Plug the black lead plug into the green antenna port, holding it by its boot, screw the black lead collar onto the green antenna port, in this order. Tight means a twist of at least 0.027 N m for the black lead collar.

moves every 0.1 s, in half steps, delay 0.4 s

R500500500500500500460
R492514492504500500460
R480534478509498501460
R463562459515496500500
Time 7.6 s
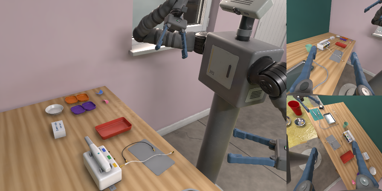C531 R536583480489574434407468480124e501587573 L579624384412518544545502589124e687657404

R448588444520494500500
R439604435522494501460
R436610432524494501460
R436612432525494502460e492528447
R435612430525496502461
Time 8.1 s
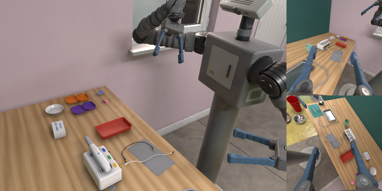C531 R531591475490579439408470476103e500588571 L579624384412518544545502589124e687657404

R435612430524494501500
R435612430524494501500
R435612430524494501500
R435610430524494501500
R435610430524494501500e506520413
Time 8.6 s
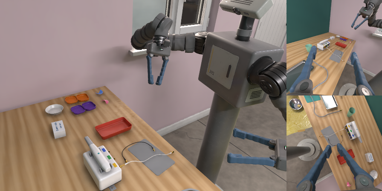C531 R515618458493590457409477465020e498595559 L579625383412518544545502589124e687657404

R435610430524494501500e512520406
R438612431524494501500e518520399
R438612431524492501500e523518392
R445618437523492499500
R453624442523492499500
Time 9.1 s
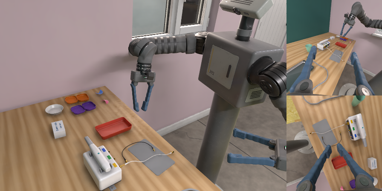C531 R501643443497597475411486457020e499599540 L579624384412518544545502589124e687657404

R470626454522494499500
R487624469518494501500
R498608479512496502500
R502586488
R503554492
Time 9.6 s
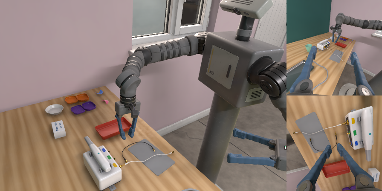C531 R489670430501600495414498450020e506604515 L579625383412518544545502589124e687657404

R501528497
R501510497
hold
hold
hold
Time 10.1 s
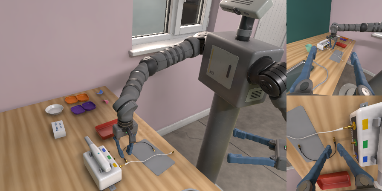C531 R489687427500600500414500448020e512611506 L579624384412518544545502589124e687657404

R497510497500500500493
R495518498
R495524498
R496522500
R497514499500498500500
hold
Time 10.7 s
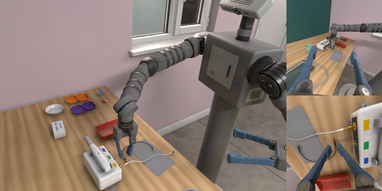C531 R489689427500600500414500448020e513612506 L579624384412518544545502589124e687657404

hold
hold
hold
hold
R500502500
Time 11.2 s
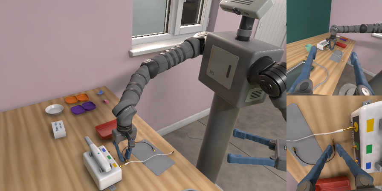C531 R488692427500600500415500448013e514614505 L579624383412518544545502589124e687657404

hold
hold
R502502499
R502504499
hold
R500502500500500500494
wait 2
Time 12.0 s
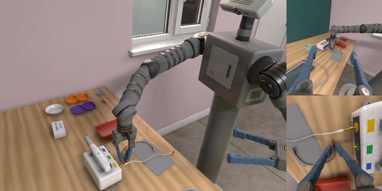C531 R488693426500600500415500447013e514614505 L579624383412518544545502589124e687657404

hold
hold
R500502500
R500504500
hold
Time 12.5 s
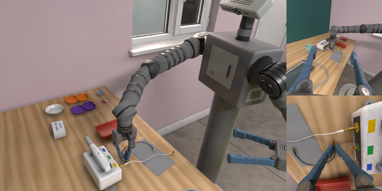C531 R488693426500600500415500447004e514614505 L579624383412518544545502589124e687657404

hold
hold
hold
hold
hold
hold
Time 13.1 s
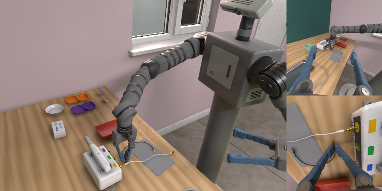C531 R488693426500600500415500447004e514614505 L579624384412518544545502589124e687657404

hold
R500498500
R500496500500500500507
R499496503
hold
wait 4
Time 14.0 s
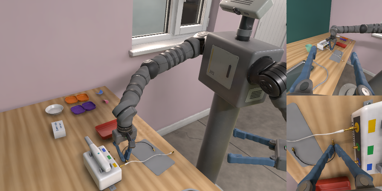C531 R488693427500600500415500447004e514614505 L579624383412518544545502589124e687657404

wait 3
R498504501
hold
hold
R500504500
hold
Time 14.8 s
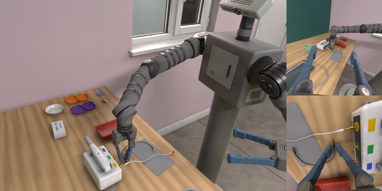C531 R488693427500600500415500447013e514614505 L579624383412518544545502589124e687657404

hold
R500504500
R500504500500500500494
hold
R500506500
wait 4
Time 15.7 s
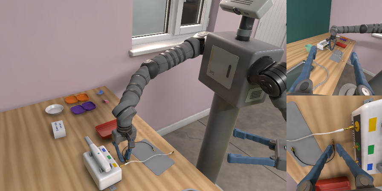C531 R488693427500600500415500447013e514614505 L579624384412518544545502589124e687657404

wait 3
R500498500
R500496500500502500500
R500492500500510500500
R500492500500520500500
R500490500502530499500
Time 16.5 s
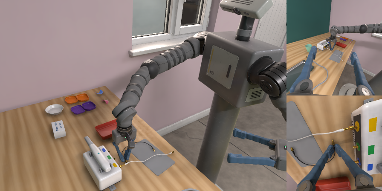C531 R488693427500600500415500447005e514614505 L579624384412518544545502589124e687657404

R503488501502536499500
R504486498502540499500
R504486498501542497500
R504488498501544497500
R504488498504542498500
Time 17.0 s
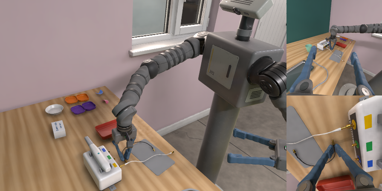C531 R488692427500600501409501459005e514614505 L579624384412518544545502589124e687657404

R504488498504542498500
R505486496502542499500
R503488497502542499500
R504488498502542499500
R506488498504542498500
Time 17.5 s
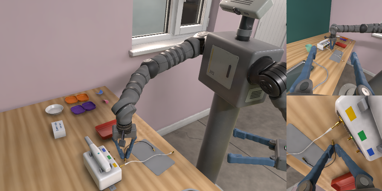C531 R489689427502600502400502491005e514613504 L579624384412518544545502589124e687657404

R506488498504542498500
R505488496504542500500
R505488496503542501500e506504493
R503488497503542501500
R503488497504542498500
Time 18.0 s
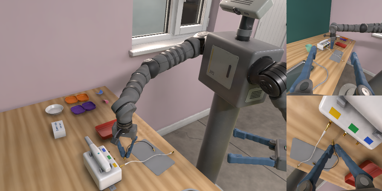C531 R490686426504600503403503524005e515612502 L579624384412518544545502589124e687657404

R501488493504542498500e503486488
R499490492504544500500
R495494493504544500500
R492496492504542500500
R492498492503536501500
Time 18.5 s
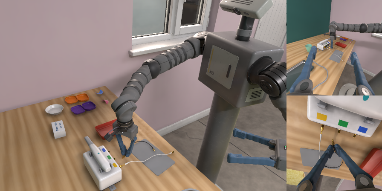C531 R491683425505600504416502555005e516611500 L579624384412518544545502589124e687657404

R491500493503530501500
R493500494
R494500496500508500500
hold
hold
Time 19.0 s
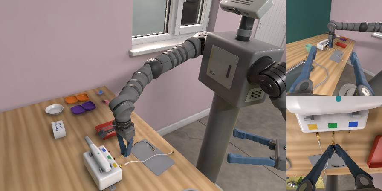C531 R489682423506600505438500578005e518610496 L579624383412518544545502589124e687657404

hold
hold
R496502500499500503500
R493502499
R492502497
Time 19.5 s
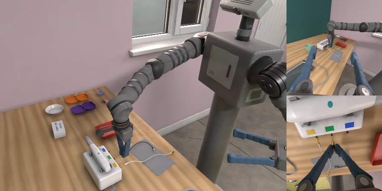C531 R488682423506600505442500582005e519609495 L579624383412518544545502589124e687657404

R491502495498500501500
R493500494
R493500494
R493500494
R493500494
R491500495
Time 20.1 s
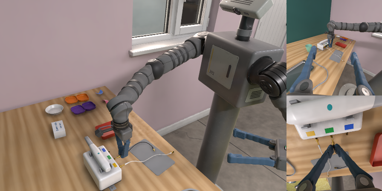C531 R487683422505600504442500582005e519609495 L579625383412518544545502589124e687657404

R491498495
R493498494
R493500494
hold
hold
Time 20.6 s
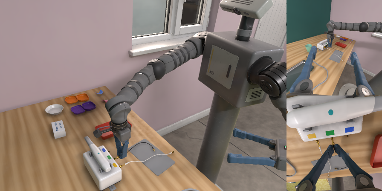C531 R486683421505600504442500582003e522608491 L579624384412518544545502589124e687657404

hold
hold
R498502501500500500507
hold
hold
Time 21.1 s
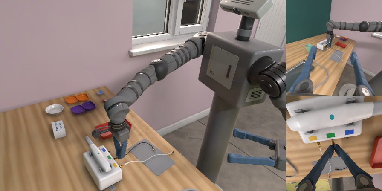C531 R485682420505600504442500582002e523607489 L579624384412518544545502589124e687657404

hold
R500500500
hold
R502502499499500503500
R505508502495500509500
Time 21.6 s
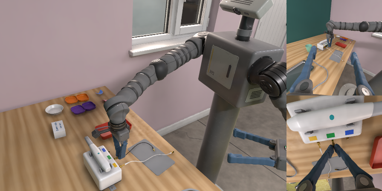C531 R484683420505600503442500582012e523607489 L579624383412518544545502589124e687657404

R509512505493500509500
R508508508494500507500
hold
hold
R500500500
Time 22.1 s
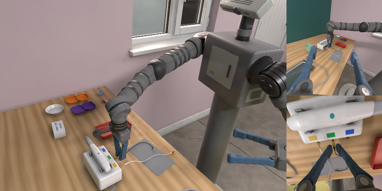C531 R485684421501600501442499582013e519610495 L579624384412518544545502589124e687657404

hold
hold
hold
R501500497500500500494
hold
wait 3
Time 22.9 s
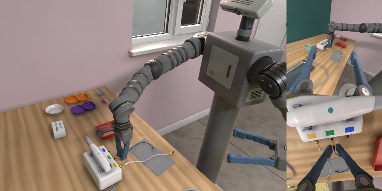C531 R486684421500600500442500582013e518611498 L579624384412518544545502589124e687657404

hold
hold
hold
R500498500
hold
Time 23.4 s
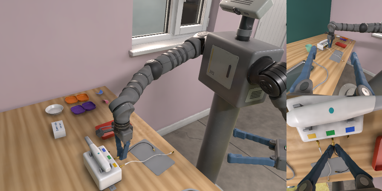C531 R486684421500600500442500582006e518611497 L579624383412518544545502589124e687657404

R497498499
R497498497
R494498496
R494498496
R494500496
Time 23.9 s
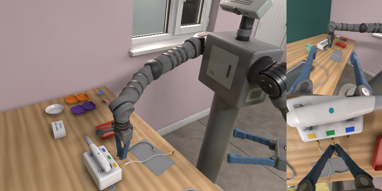C531 R486684421500600500442500582005e518611497 L579624383412518544545502589124e687657404

R492500497
R500500500
hold
hold
R503500501
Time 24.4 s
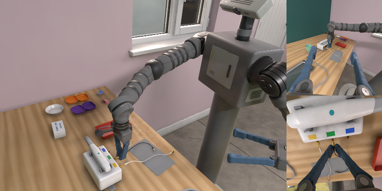C531 R485684421501600500442500582006e519611496 L579624384412518544545502589124e687657404

hold
hold
R503500501500500500510
hold
hold
hold
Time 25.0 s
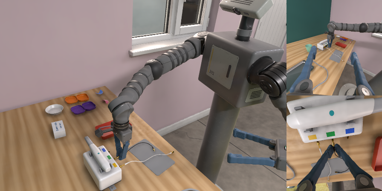C531 R485684420500600500442500582005e518611497 L579625383412518544545502589124e687657404

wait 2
R498500501501500502500
R497500499501500513500
R497500497500498526500e484490518
R495500498502496540500e480480519
R493500499503496549500e481468512
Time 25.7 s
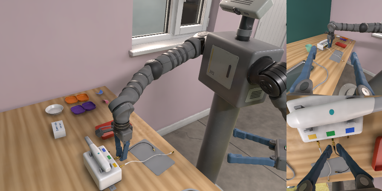C531 R485684421500600500442500582016e518611497 L579624384412518544545502589124e687657404

R493500499505494552500e491462499
R493502499506492554500e499456487
R490500498506488554500e508454477
R492500497506486554500e514462472
R490498498505484552500
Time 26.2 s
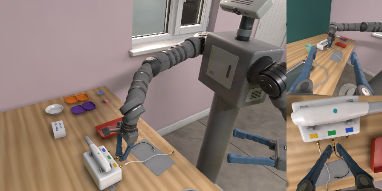C531 R484684420474597502443483580016e515606500 L579624383412518544545502589124e687657404

R491500499506482550500
R493500499507484543500
R495498498506486534500
R497498497504492520500
R499500498502496510500
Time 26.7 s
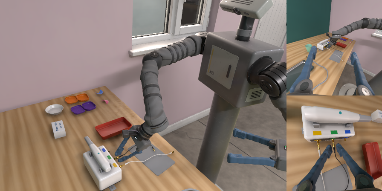C531 R482684420437578501448457573016e517599495 L579624384412518544545502589124e687657404

hold
hold
hold
R498500501
R498502501500500500492
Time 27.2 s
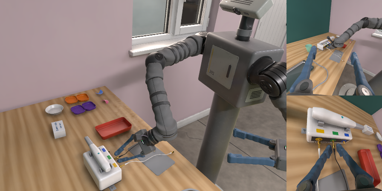C531 R481684419423564498452444568016e520599491 L579624383412518544545502589124e687657404

hold
hold
hold
hold
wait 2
R499500498500500500497
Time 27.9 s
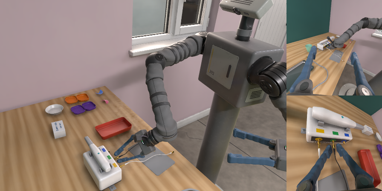C531 R481684419423563498452444567009e520599491 L579624383412518544545502589124e687657404

R497500497
R496500495
R494500496
R494500496
R493498494
R493500494
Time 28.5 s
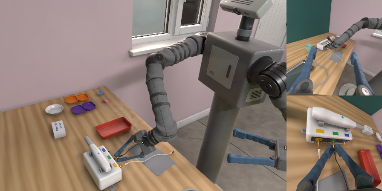C531 R481684419423563498452444567008e520600491 L579624383412518544545502589124e687657404

R496500495497500497500
R497502497485500489500
R498502496472500480500e458492550
R498502496460500472500
R500502496453500466500
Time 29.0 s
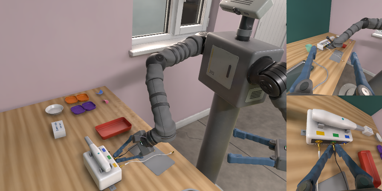C531 R479684418423563498452444568008e521600491 L579624383412518544545502589124e687657404

R500502496449500463500
R500500496447500462500
R500500496447500462500
R500500496447500462500
R500498496447502462500
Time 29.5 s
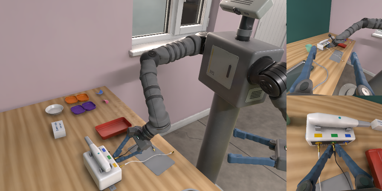C531 R480684418434573483445468577008e512600503 L580624383412518544545502589124e687657404

R500498496447502464500
R500496496447502464500
R500496496447502464500e511568582
R500496496447500462500
R500496496449500463500
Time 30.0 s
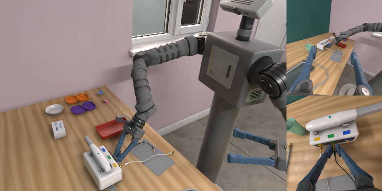C531 R480684417456576451443518580008e504612528 L580624384412518544545502589124e687657404

R499496498453502466500
R499496498459502470507
R497496499472502481500
hold
hold
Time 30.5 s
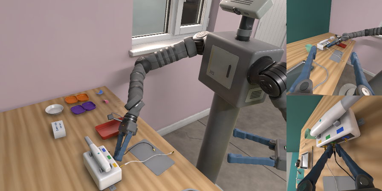C531 R481684416478557421457567560008e507630549 L579624384412518544545502589124e687657404

hold
hold
hold
R503502501520500511500e493488488
R503506503540500527500e486470471
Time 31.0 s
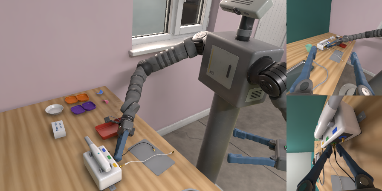C531 R481683415483546413465580549015e509633551 L579624383412518544545502589124e687657404

R502504504557500541500e476446445
R496504506566502548500e472424420
R496502506570502551500e477408397
R496502506572502552500e487396373
R498502505574500551500e503376351
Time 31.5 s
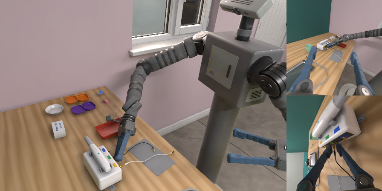C531 R481684416476559423455564563015e507629547 L579624383412518544545502589124e687657404

R494502507575502553500e527364330
R493498509575502553500e553382325
R491496510575502553500e578420332
R493494509569502549500
R496494506559502542493
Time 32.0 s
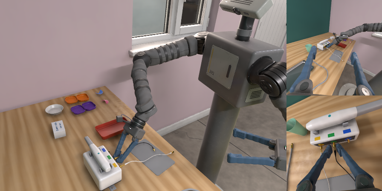C531 R481685416449577461442503581015e505605519 L579624384412518544545502589124e687657404

R500496504540502528500e562506426
hold
hold
R500500500
hold
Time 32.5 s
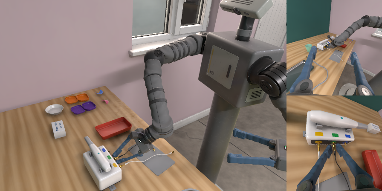C531 R479684418425566494450450570015e518595493 L579625383412518544545502589124e687657404

R500500500497500497500
R501502497484500487497
R501502497468500477500
R501502497453500466500e433496587
R502502495444500461500e429500604
R502502495441500458500e433516618
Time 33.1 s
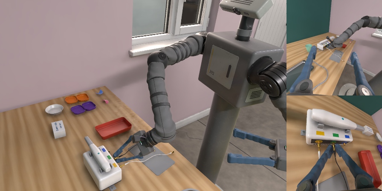C531 R480684418423564497452445569008e521596490 L579625383412518544545502589124e687657404

R502500495440500456500
R502500495440502456500
R502498495440502456500
R502498495440502456500
R502498495440500456500
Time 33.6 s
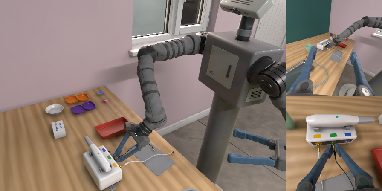C531 R480685417443576469442489581008e506598514 L580624384412518544545502589124e687657404

R500496496441500458500
R500496496441502458500
R499496498444502461500
R499496498453502466507
R497496499469502478500
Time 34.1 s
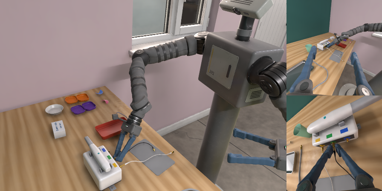C531 R481684416469569434449546573008e503617541 L579624384412518544545502589124e687657404

hold
hold
hold
hold
hold
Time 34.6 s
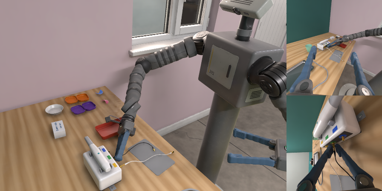C531 R482684416483547414465579550008e507629550 L579624383412518544545502589124e687657404

hold
R501504502503500503500
R501504502519500514500e492482486
R501504502538500527500
R500502500556500539500
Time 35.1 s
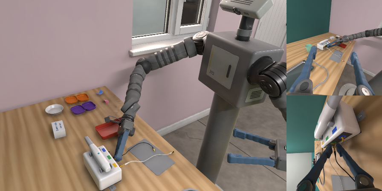C531 R481683416483546413466580549015e507629551 L579624384412518544545502589124e687657404

R497504503565500546500e476412413
R498504505571500550500e481396389
R494504507574502551500e495390367
R495502509575502553500
R497500508575502553500e539394337
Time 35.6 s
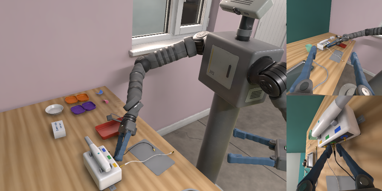C531 R481684416474562426453559566015e504620542 L579624384412518544545502589124e687657404

R497500508575502553500e563402327
R494498507572502552500e584428331
R492496508569502549500e592468354
R496494506559502542493e589498383
R500494504540502528500
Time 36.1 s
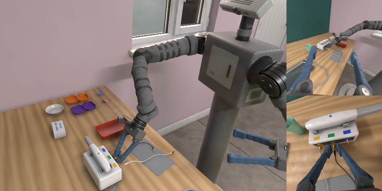C531 R481685417449576461442502581015e505602518 L579624384412518544545502589124e687657404

hold
hold
hold
hold
R500502500497500497500
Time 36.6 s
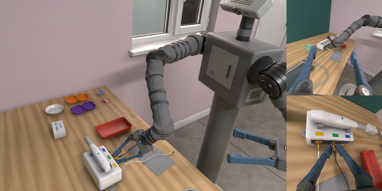C531 R479684418423564497452445568015e523595488 L579625383412518544545502589124e687657404

R500502500484500487497
R501504497468500477500
R503504497453500466500
R502504495446500460500
R502502495440500456500
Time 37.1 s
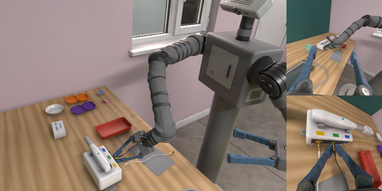C531 R479684418423564497452445569008e521594489 L579624383412518544545502589124e687657404

R502502495440500456500
R502500495440502456500
R502500495440502456500
R502498495440502456500
R502498495438500457500e498586612
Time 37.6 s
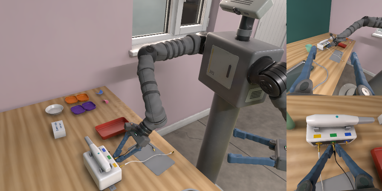C531 R480685417443576469442489581008e506599514 L580624383412518544545502589124e687657404

R500496496438500457500
R500496496440502456500
R500496496446502460500
R499496498453502466507
R497498499469502478500
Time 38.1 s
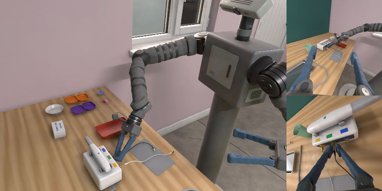C531 R481684416468568434449546573008e503617541 L580624384412518544545502589124e687657404

R496498500485502489500
hold
hold
R496500502
hold
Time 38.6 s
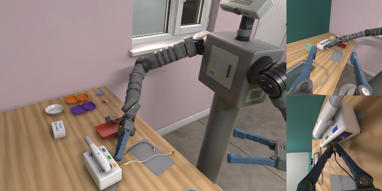C531 R482684416483547413465579550008e507628551 L580624384412518544545502589124e687657404

hold
hold
hold
R502502499519500514500e491480484
R502502499539500529500
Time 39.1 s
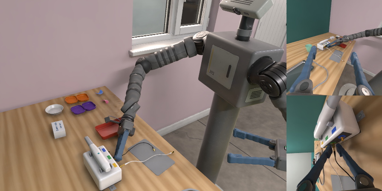C531 R481684416483546413466580549015e507629551 L579624384412518544545502589124e687657404

R499502498557498543500
R497504503566500548500e476410413
R495502504570500551500e482394388
R496502506572502552500
R495502509574502551500
R495500509575502553500
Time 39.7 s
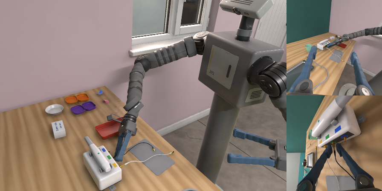C531 R481684416476559423455564563015e504623546 L579624383412518544545502589124e687657404

R495498509575502553500
R494498507572502552500
R496496506568502547500
R498494505559502542493
R499494503540502528500
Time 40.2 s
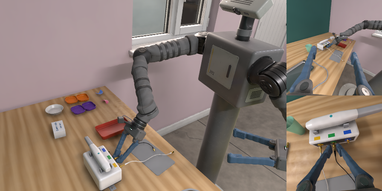C531 R480685417445576465442495581015e507599511 L579624384412518544545502589124e687657404

R501496502
hold
hold
hold
R501502497497500497500
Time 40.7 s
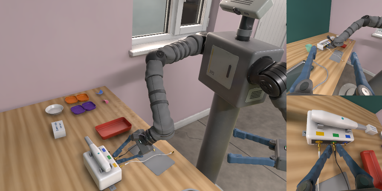C531 R480684418424565496451447569015e521595490 L579625383412518544545502589124e687657404

R501502497484500487497
R501504497468500477500
R502504495453498466500
R502504495446500460500
R504502494441500458500
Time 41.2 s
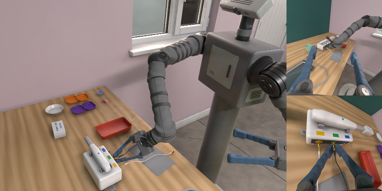C531 R479684418423564498452444568009e522595488 L579624383412518544545502589124e687657404

R504502494440500456500e441546627
R504500494440500456500
R504500494440500456500
R504498494440502456500
R502498495440502456500
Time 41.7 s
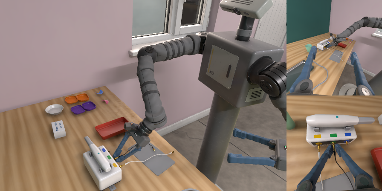C531 R480684417443576470442489581008e506600514 L580624383412518544545502589124e687657404

R502496495440500456500e511586597
R502496495441500458500e518580582
R500496496445502463500e522570562
R500496496454502468507e521556543
R499496498469502478500
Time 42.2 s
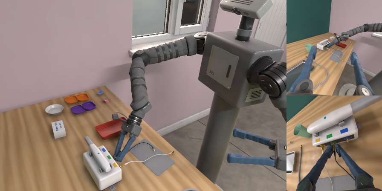C531 R481684416468568434449546573008e503618541 L579624384412518544545502589124e687657404

R497498499
hold
hold
R500502500
R500502500503500503500
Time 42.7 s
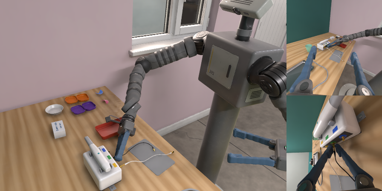C531 R481684415483546413465580549008e507629551 L579624383412518544545502589124e687657404

R500502500519500514500
R501504502538500527500e481458467
R501504502556500539500
R497504503566500548500
R496502506571500550500
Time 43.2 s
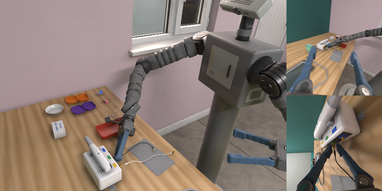C531 R481684416481548414463577552015e507628550 L579624384412518544545502589124e687657404

R494502507574502551500e498392368
R495502509574502551500e515394352
R495502509575502553500
R495500509575502553500
R495498509574502551500
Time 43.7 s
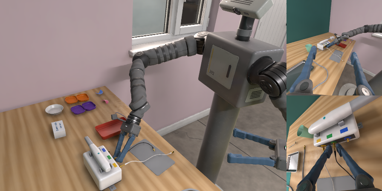C531 R481685416461573444444529578015e502611532 L579624384412518544545502589124e687657404

R496496506569502549500
R498494505559502542493
R499496503539502529500
hold
R502500499506500504500
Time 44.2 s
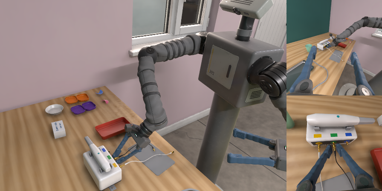C531 R480685418431571485446463576015e515595498 L579625383412518544545502589124e687657404

R502500499499500498500
R504502498486500487497
R503502497468500477506
R505502496453500466500
R505502496446500460500
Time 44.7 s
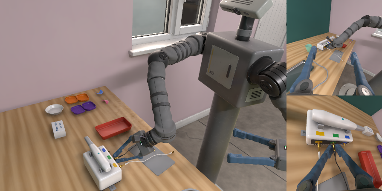C531 R479684418422563498452444568009e523596488 L579624384412518544545502589124e687657404

R504502494443500457500
R504500494440500456500
R504500494440500456500
R504498494441500458500e471572626
R504498494441502458500e486578615
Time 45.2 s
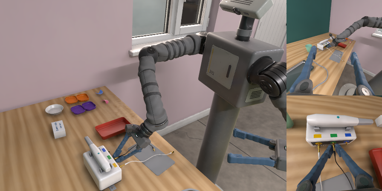C531 R480685417441576473443484580008e508598509 L579624384412518544545502589124e687657404

R504496494441502458500e500582607
R502496495441500458500e511586597
R502496495441500458500e518582584
R500496496444502461500e523572564
R501496497453502466510
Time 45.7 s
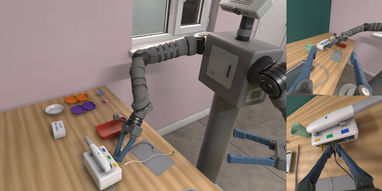C531 R481684416466570438447541575008e502614536 L579624384412518544545502589124e687657404

R499496498469502478507
hold
hold
hold
hold
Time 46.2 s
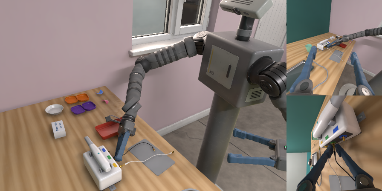C531 R481684415482549414464578551008e506627549 L579624383412518544545502589124e687657404

hold
hold
hold
hold
R499502503519498514500
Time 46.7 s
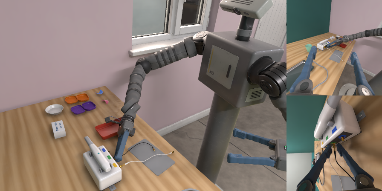C531 R481683415483546413466580549018e507629551 L579624384412518544545502589124e687657404

R499504503540498528500
R499502503557498543500e474428439
R497504503566500548500e476408413
R496502506571502550500e482396388
R494502507574502551500e498394368
R495502509575502553500e518398353
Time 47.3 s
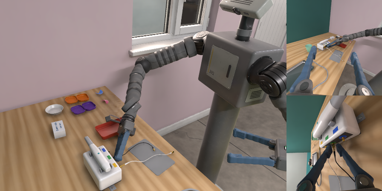C531 R481684416478556420457568559016e504623546 L579624384412518544545502589124e687657404

R495502509575502553500e537408343
R495500509575502553500e561424337
R494498507572502552500e579444340
R496496506569502549500
R498494505559502542492
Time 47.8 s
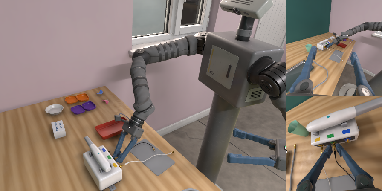C531 R480685416455576453442516580016e503606525 L579624384412518544545502589124e687657404

R499494503540502527500
R499496503519502514500
hold
hold
hold
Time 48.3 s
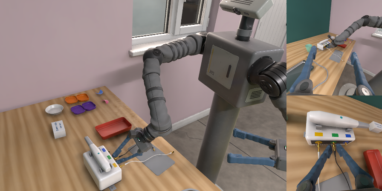C531 R479685418425566494450449570016e521595489 L579625383412518544545502589124e687657404

R502500499497500499500
R502502499484500487500
R504502498468500477500
R503502497453500466500
R503502497446500460500
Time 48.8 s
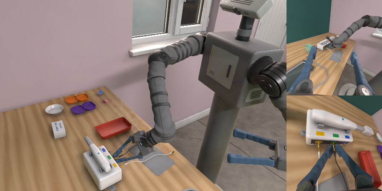C531 R479684418423564498452444568008e523595488 L579624383412518544545502589124e687657404

R504502494440500456500
R504500494440500456500
R502500495440500456500
R502498495440500456500
R502498495438500457500
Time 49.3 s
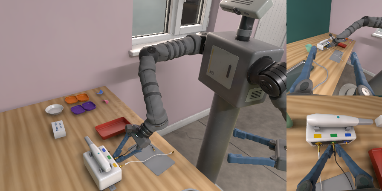C531 R480685417438575477444477579008e512595502 L580624383412518544545502589124e687657404

R502496495438502457500e498586612
R502496495439502459500e509584598
R500496496441502458500
R500496496444500461500
R499496498453500466507
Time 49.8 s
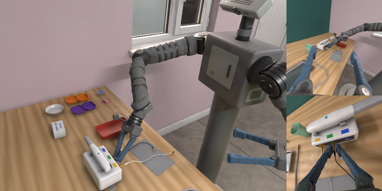C531 R481685416464572441445535576009e502610532 L579624384412518544545502589124e687657404

R497496499469502478500
hold
hold
R501502502503500503500
R501504502519500514500
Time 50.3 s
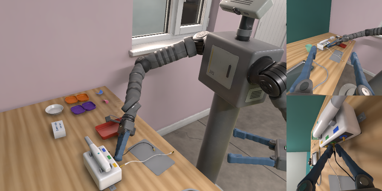C531 R481684415483547413464579550008e506628550 L579624383412518544545502589124e687657404

R501504502540500527500e484460468
R500504500556500539500e476432439
R497504503566500548500e474408413
R496504506571500550500e483398390
R494502507572502552500e498394368
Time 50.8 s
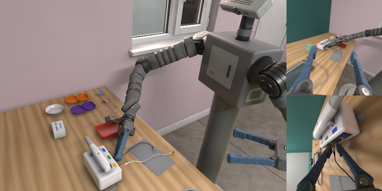C531 R481684416480553418459572556016e506627549 L579624384412518544545502589124e687657404

R494502507575502553500
R495502509575502553500
R495500509575502553500
R495498509572502552500
R497496508569502549500
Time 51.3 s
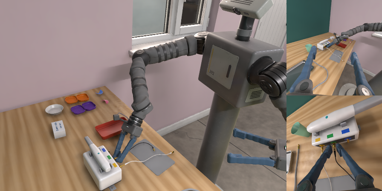C531 R480685416455575452442516580016e503606525 L579624384412518544545502589124e687657404

R498494505559502542492
R499494503540502528500
hold
hold
hold
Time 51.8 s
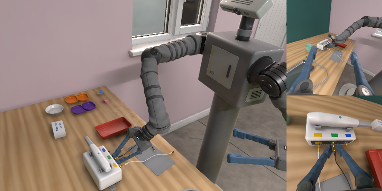C531 R479685418427568492448453572016e518595493 L579625383412518544545502589124e687657404

hold
R500502500497500499500
R502502499485500489500
R502504499468500477500
R503504497453500466500
R503504497445500458500
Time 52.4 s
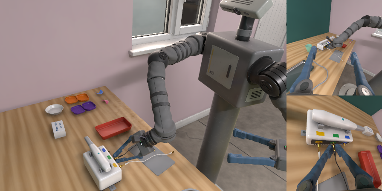C531 R479684418423564498452444568008e522596488 L579624383412518544545502589124e687657404

R504502494440500456500
R504502494440500456500
R502500495440500456500
R502500495440500456500e469572626
R502498495438500457500e486578619
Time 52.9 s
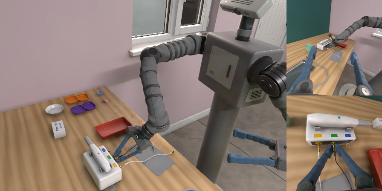C531 R480684418435574481445472578008e512596503 L580624383412518544545502589124e687657404

R502498495438500457500
R502496495440500456500
R500496496441502458500
R501496497444502461500
R499496498453502466506
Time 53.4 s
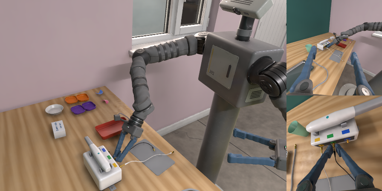C531 R481685416461574444444529578009e502610532 L580624384412518544545502589124e687657404

R497496499469502478500
hold
hold
hold
hold
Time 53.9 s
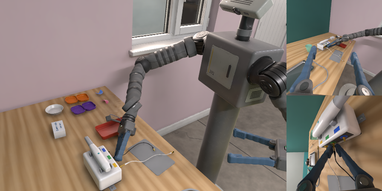C531 R481684415483549414463577551008e507629550 L579624384412518544545502589124e687657404

hold
hold
R503504501518500512500e489478485
R503506501540500527500
R501504502557500541500
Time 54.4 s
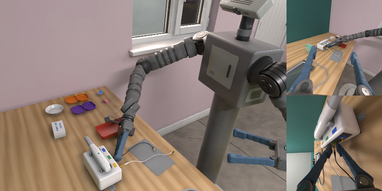C531 R481683416483546413465580549015e507630551 L579624384412518544545502589124e687657404

R497504503566500548500
R496502506571500550500e481398390
R496502506574502551500e495388367
R495502509574502551500e515392352
R497502508574502551500e539394337
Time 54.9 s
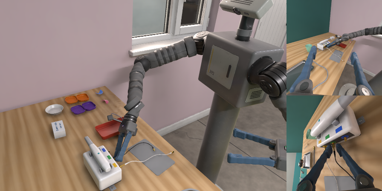C531 R481685416472565429451554569015e504621542 L579624384412518544545502589124e687657404

R495500509575502553500e563404327
R494496507573502554500e586428330
R494494507569502549500e592468354
R496494506559502542493e589498383
R500496504540502527500
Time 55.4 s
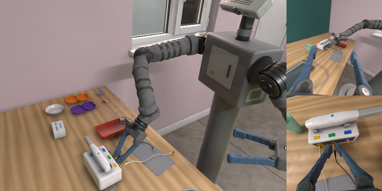C531 R480685417446577465442496581015e505602518 L579624384412518544545502589124e687657404

hold
hold
hold
hold
R502502499497500499500
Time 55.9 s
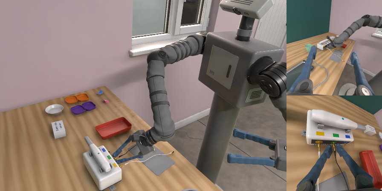C531 R479684418423564497452446568014e522594489 L579625383412518544545502589124e687657404

R501502497485500489500
R503504497468500477500
R503504497455500465500
R504504494446500460500
R504502494441500458500
R504502494438500457500
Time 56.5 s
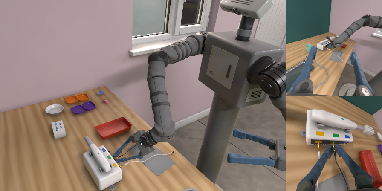C531 R479684418424565496451447570008e522594489 L580624383412518544545502589124e687657404

R504500494439500454500
R504500494440500456500
R502498495440500456500
R502498495438500457500e498586612
R502496495438500457500
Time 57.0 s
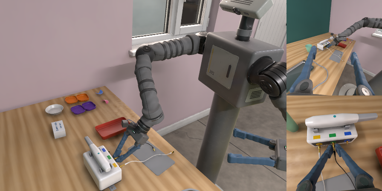C531 R480685417448577463442501582009e504602520 L580624384412518544545502589124e687657404

R500496496441500458500
R500496496444502461500
R498496496453502466507
R497496499469502478500
R496498500485502489500
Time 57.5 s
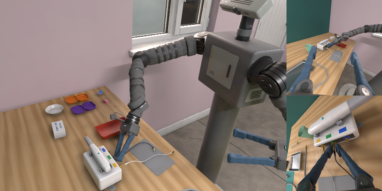C531 R481684416471566431450551570009e503617541 L579624384412518544545502589124e687657404

hold
hold
hold
R502502499503500503500
R503502501519500514500e492480486
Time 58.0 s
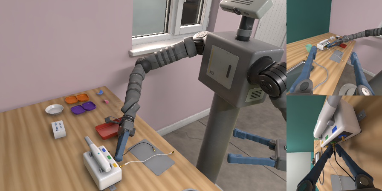C531 R481684415484546413465580549015e507628550 L579624383412518544545502589124e687657404

R501504502538500527500
R499502503557500541500
R497504503566500548500e476410413
R497502503571500550500e482394388
R494502507572502552500e498390368
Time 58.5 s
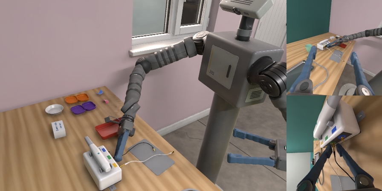C531 R481684416481551416462575554016e505626548 L579624384412518544545502589124e687657404

R495502509575502553500
R493500509575502553500
R495500509575502553500
R495498509574502551500
R496496506569502549500
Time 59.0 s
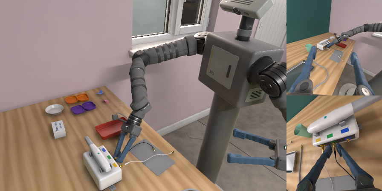C531 R481685416461573444444530578016e502610531 L579624384412518544545502589124e687657404

R497494503559502542492
R499494503540502528500
hold
hold
hold
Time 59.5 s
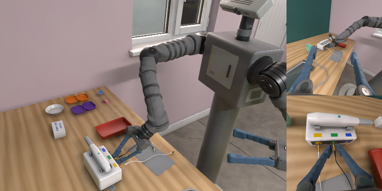C531 R479685418429569489447458574016e519595493 L579625383412518544545502589124e687657404

hold
R502502499497500497500
R504502498484500487500
R503504497468500477500
R505504496453498466500
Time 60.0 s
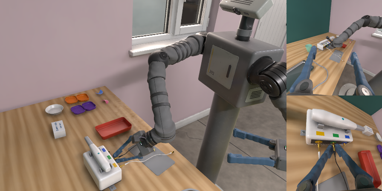C531 R479684418423564499452444568008e523595488 L579624384412518544545502589124e687657404

R504504494444500461500
R504502494440500456500
R504500494440500456500
R504500494440500456500
R504498494440500456500e469570626
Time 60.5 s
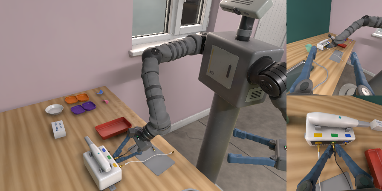C531 R480685418433572484446467577008e515595497 L580624383412518544545502589124e687657404

R504498494440500456500e485578617
R502498495441500458500e499584609
R502496495441502458500e511588597
R500496496441502458500e518584584
R500496496444502461500e521570565
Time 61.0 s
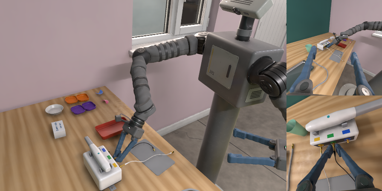C531 R481685417459575448444524579008e503606526 L579624384412518544545502589124e687657404

R499496498452500468507e520554546
R497496499470500480500
R498498501487502490500
hold
hold
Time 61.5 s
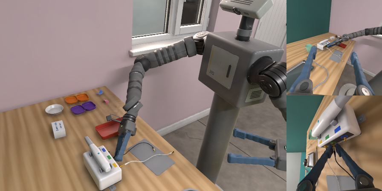C531 R481684415482551416462575554008e506626549 L579624384412518544545502589124e687657404

hold
hold
hold
hold
R500502500519498514500
R498504501539498529500
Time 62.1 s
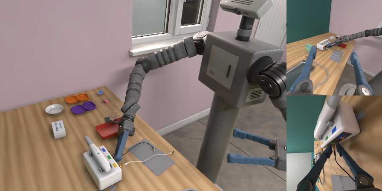C531 R481684416483546413466580549016e506628550 L579624384412518544545502589124e687657404

R498502501556498544500e477436440
R497504503564500549500e477414416
R495502504570502551500e483398390
R494502507572502552500e498394368
R494500507574502551500
R493500509575502553500
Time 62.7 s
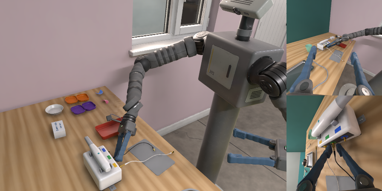C531 R481684416474562426452559565016e503619542 L579624384412518544545502589124e687657404

R495498509575502553500
R495498509574502551500
R496496506569502549500
R497494503559502542492
R501494502539502529500
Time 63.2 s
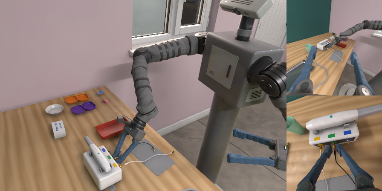C531 R480685417446576465441496581016e507599511 L579625384412518544545502589124e687657404

R501496502519502514500
hold
hold
hold
R502502499497500499500
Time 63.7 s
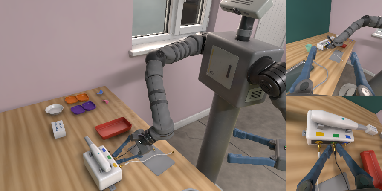C531 R479684418423564497451445568013e522595488 L579625383412518544545502589124e687657404

R501502497484500487500
R503504497468500477500
R503504497453498466500
R502504495446500460500
R504502494440500456500
R504502494440500456500
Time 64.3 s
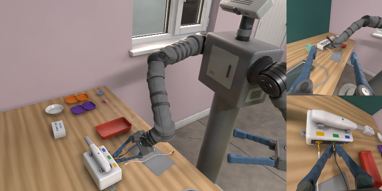C531 R479684418425566494450450571008e518595493 L579624383412518544545502589124e687657404

R504500494440500456500
R504500494440500456500e471572626
R502498495440500456500e486578619
R502498495438500457500e499584609
R502496495438500457500
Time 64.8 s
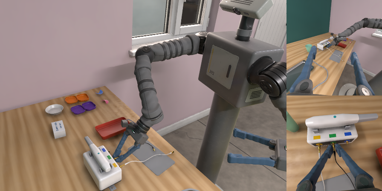C531 R480685417448577462442501581008e504603520 L579624384412518544545502589124e687657404

R500496496441502458500
R500496496446502460500
R499496498453502466507
R497496499469502478500
R498498501485502489500
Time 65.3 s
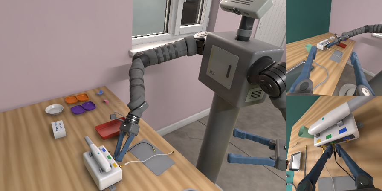C531 R481684416471566431449551570009e503618541 L579624384412518544545502589124e687657404

hold
hold
hold
R500500500503500503500
R500502500520500516500e491480484
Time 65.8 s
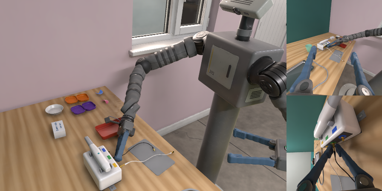C531 R481684415484546412465580548011e507629551 L579625383412518544545502589124e687657404

R500504500538500527500
R498504501556500539500
R497504503565500546500
R496502506571500550500e483398390
R496502506575502553500e496390369
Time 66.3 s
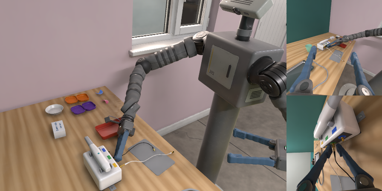C531 R481684416482548414463578551016e507628550 L579624384412518544545502589124e687657404

R495502509575502553500e515394352
R495502509575502553500e537406343
R495500509575502553500
R495498509572502552500
R496496506569502549500
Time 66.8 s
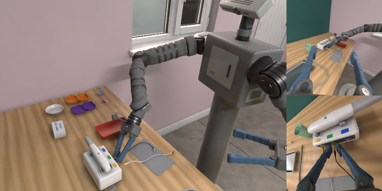C531 R480685416458574448443523579016e503606525 L579624384412518544545502589124e687657404

R496494506559502542492
R499496503540502527500
R501496502519502514500
hold
hold
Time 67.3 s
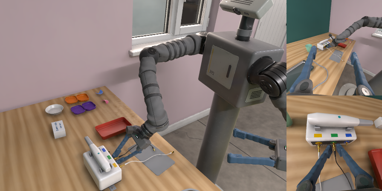C531 R479685418429569488447458573016e518595493 L579624384412518544545502589124e687657404

hold
R502502499498500496500
R502502499484500487500
R503504497468500477500
R503504497453498466500
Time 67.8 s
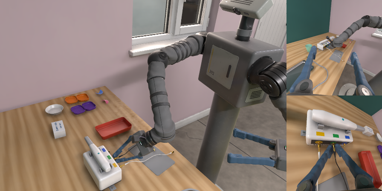C531 R479684418423564498452444568008e522596488 L579624383412518544545502589124e687657404

R505504496446500460500
R504502494441500458500
R504502494440500456500
R504500494440500456500
R504498494440500456500
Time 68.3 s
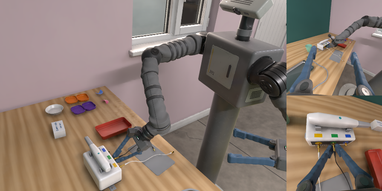C531 R479684417433573483445467577008e515595497 L580624383412518544545502589124e687657404

R502498495440500456500e486580619
R502498495438500457500e499582609
R502496495441502458500
R502496495441502458500
R500496496446502460500
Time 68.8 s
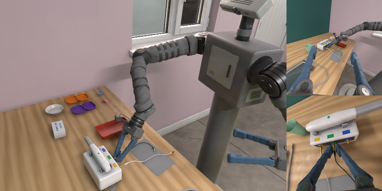C531 R480685416462574444444530577008e502611532 L579624384412518544545502589124e687657404

R499496498453500466507
R497496499470502480500
R498498501485502491500
hold
hold
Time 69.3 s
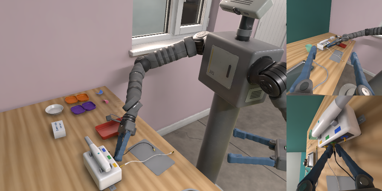C531 R481684415482551416462575553008e506627549 L579624384412518544545502589124e687657404

hold
R500502500522500515500e491480484
R498504501541500530500e483458466
R498502501559500542500e476432439
R495504504566502548500e476414414
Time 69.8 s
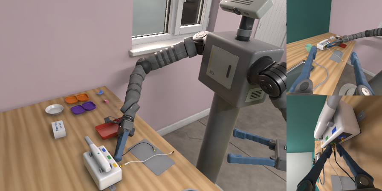C531 R481684415483546413465580548016e507629551 L579624384412518544545502589124e687657404

R496502506571502550500e483400390
R496502506572502552500e497396371
R495502509575502553500e516398354
R495502509575500553500e539396337
R495500509575502553500e563404327
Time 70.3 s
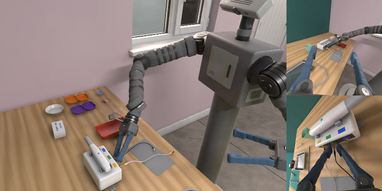C531 R481685416466569437447541574016e503616537 L579624384412518544545502589124e687657404

R493498509572502552500e584428331
R494496507569502549500e592470354
R496494506559502542491e589500383
R499494503540502528500
hold
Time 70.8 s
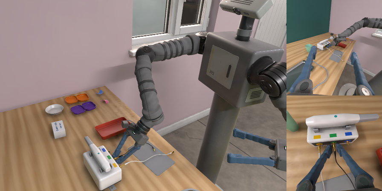C531 R480685417436574478444475579016e511595503 L579625383412518544545502589124e687657404

hold
hold
hold
R500502500497500497500
R502504499484500487497
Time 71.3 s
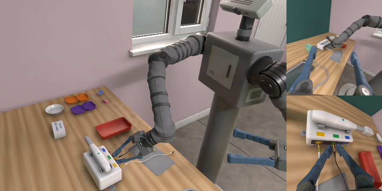C531 R479684418422563498452444567009e523595487 L579624384412518544545502589124e687657404

R502504499468500477500
R503504497455500465500
R503504497446500460500
R505504496440500456500
R505502496440502456500
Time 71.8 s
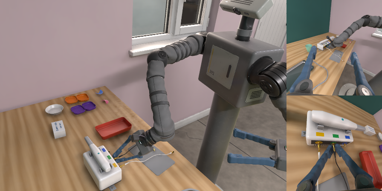C531 R479684418426567492449453572008e519594492 L579624383412518544545502589124e687657404

R504502494440502456500
R504500494440502456500
R502500495440500456500
R502498495440500456500e496584613
R502498495440500456500e508584601
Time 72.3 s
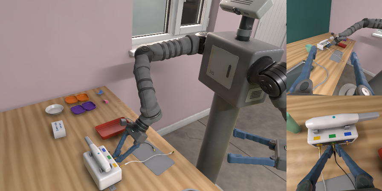C531 R480685417448577463442500581008e506599514 L579624384412518544545502589124e687657404

R501496497440502456500e517582586
R501496497444502461500e522574567
R499496498451502467507
R499498498468502477500
R498498501
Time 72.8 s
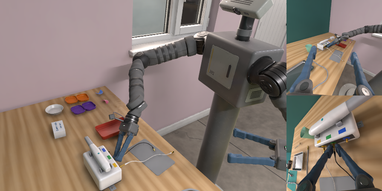C531 R481684416475562425453560565008e503620544 L579624384412518544545502589124e687657404

hold
R498500501503502503500
R500502500519500514500
R500504500538500527500
R498504501554500540500e477434440
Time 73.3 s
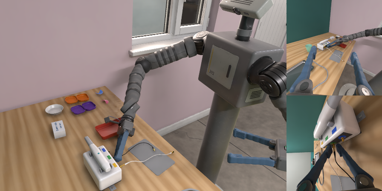C531 R481684415483547413465580549015e506628550 L579625383412518544545502589124e687657404

R497504503566500548500
R496502506571500550500
R496502506572502552500
R495502509575502553500
R495500509575502553500e541406341
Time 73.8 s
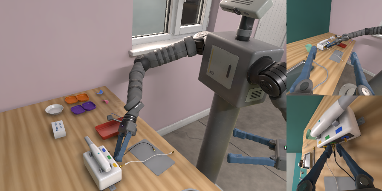C531 R481685415474562426453559566015e504623545 L579624384412518544545502589124e687657404

R495498509575502553500e562420334
R495498509572502552500
R496496506569502549500
R497494503559502542491
R501494502540502528500
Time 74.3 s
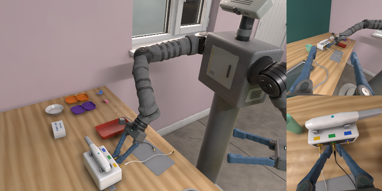C531 R480685417442576470442488581015e507599511 L579624384412518544545502589124e687657404

hold
hold
hold
hold
R500502500497500497500
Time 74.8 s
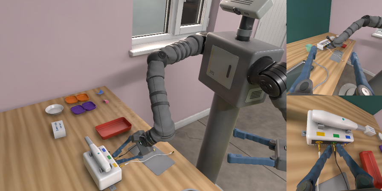C531 R479684418423563498452444568015e523595488 L579625383412518544545502589124e687657404

R499502498484500487500
R501504497468500477500
R502504495453500466500
R502504495444500461500
R502502495441500458500
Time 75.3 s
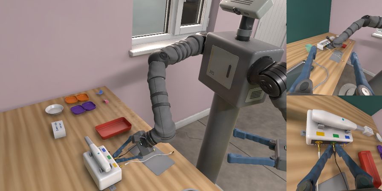C531 R479684418423564498452445568008e523595488 L579624383412518544545502589124e687657404

R502502495440500456500
R502500495440500456500
R501498493438500457500
R501498493438500457500e484580620
R502496495438502457500
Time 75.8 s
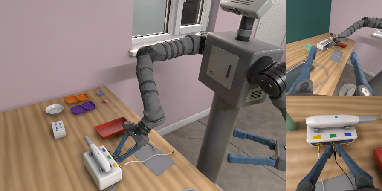C531 R480685417442576470443488581008e509597508 L580624383412518544545502589124e687657404

R500496496440502456500
R500494496441502458500
R499494498444502461500
R499494498451502467507
R498496501466502477500
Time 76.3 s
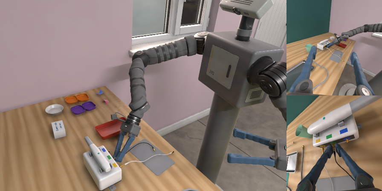C531 R481685416470567432450550571008e503617540 L579624384412518544545502589124e687657404

hold
R496498502
hold
hold
hold
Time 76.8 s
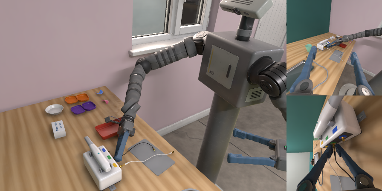C531 R481684415483546413465580549015e507629550 L579624383412518544545502589124e687657404

hold
R503494516507500506509e497492512
R507486532514502513500e494488527
R510470550522502521500e491476541
R514460559527504523500e485464541
R519446559531504526500e479446533
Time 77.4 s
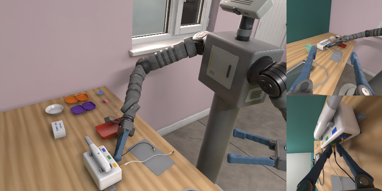C531 R481684416482547414464579550015e507629551 L579625383412518544545502589124e687657404

R525440553533502525500e474430515
R526440545534500524500e473418498
R525444537534500524500e473414483
R520454531533500521500
R516464522527500517500
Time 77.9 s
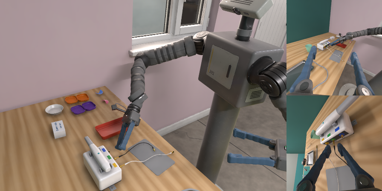C531 R484674428471559425453560565024e504621559 L579624383412518544545502589124e687657404

R510480513
R505492507510500502500
R501500502504500500500
R500500500
hold
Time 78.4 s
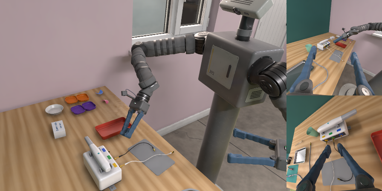C531 R489664434461568438446537575024e499605555 L579625383412518544545502589124e687657404

hold
hold
hold
hold
hold
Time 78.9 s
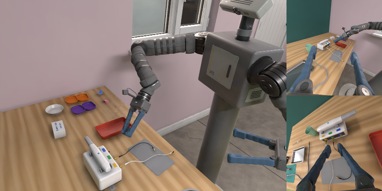C531 R489664434461569440446536576024e499604555 L579624383412518544545502589124e687657404

hold
hold
hold
hold
hold
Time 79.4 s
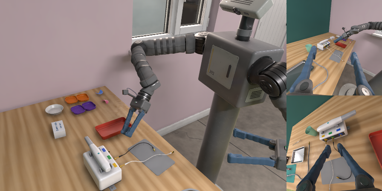C531 R489664434461569440446536576024e499604555 L579624383412518544545502589124e687657404

done
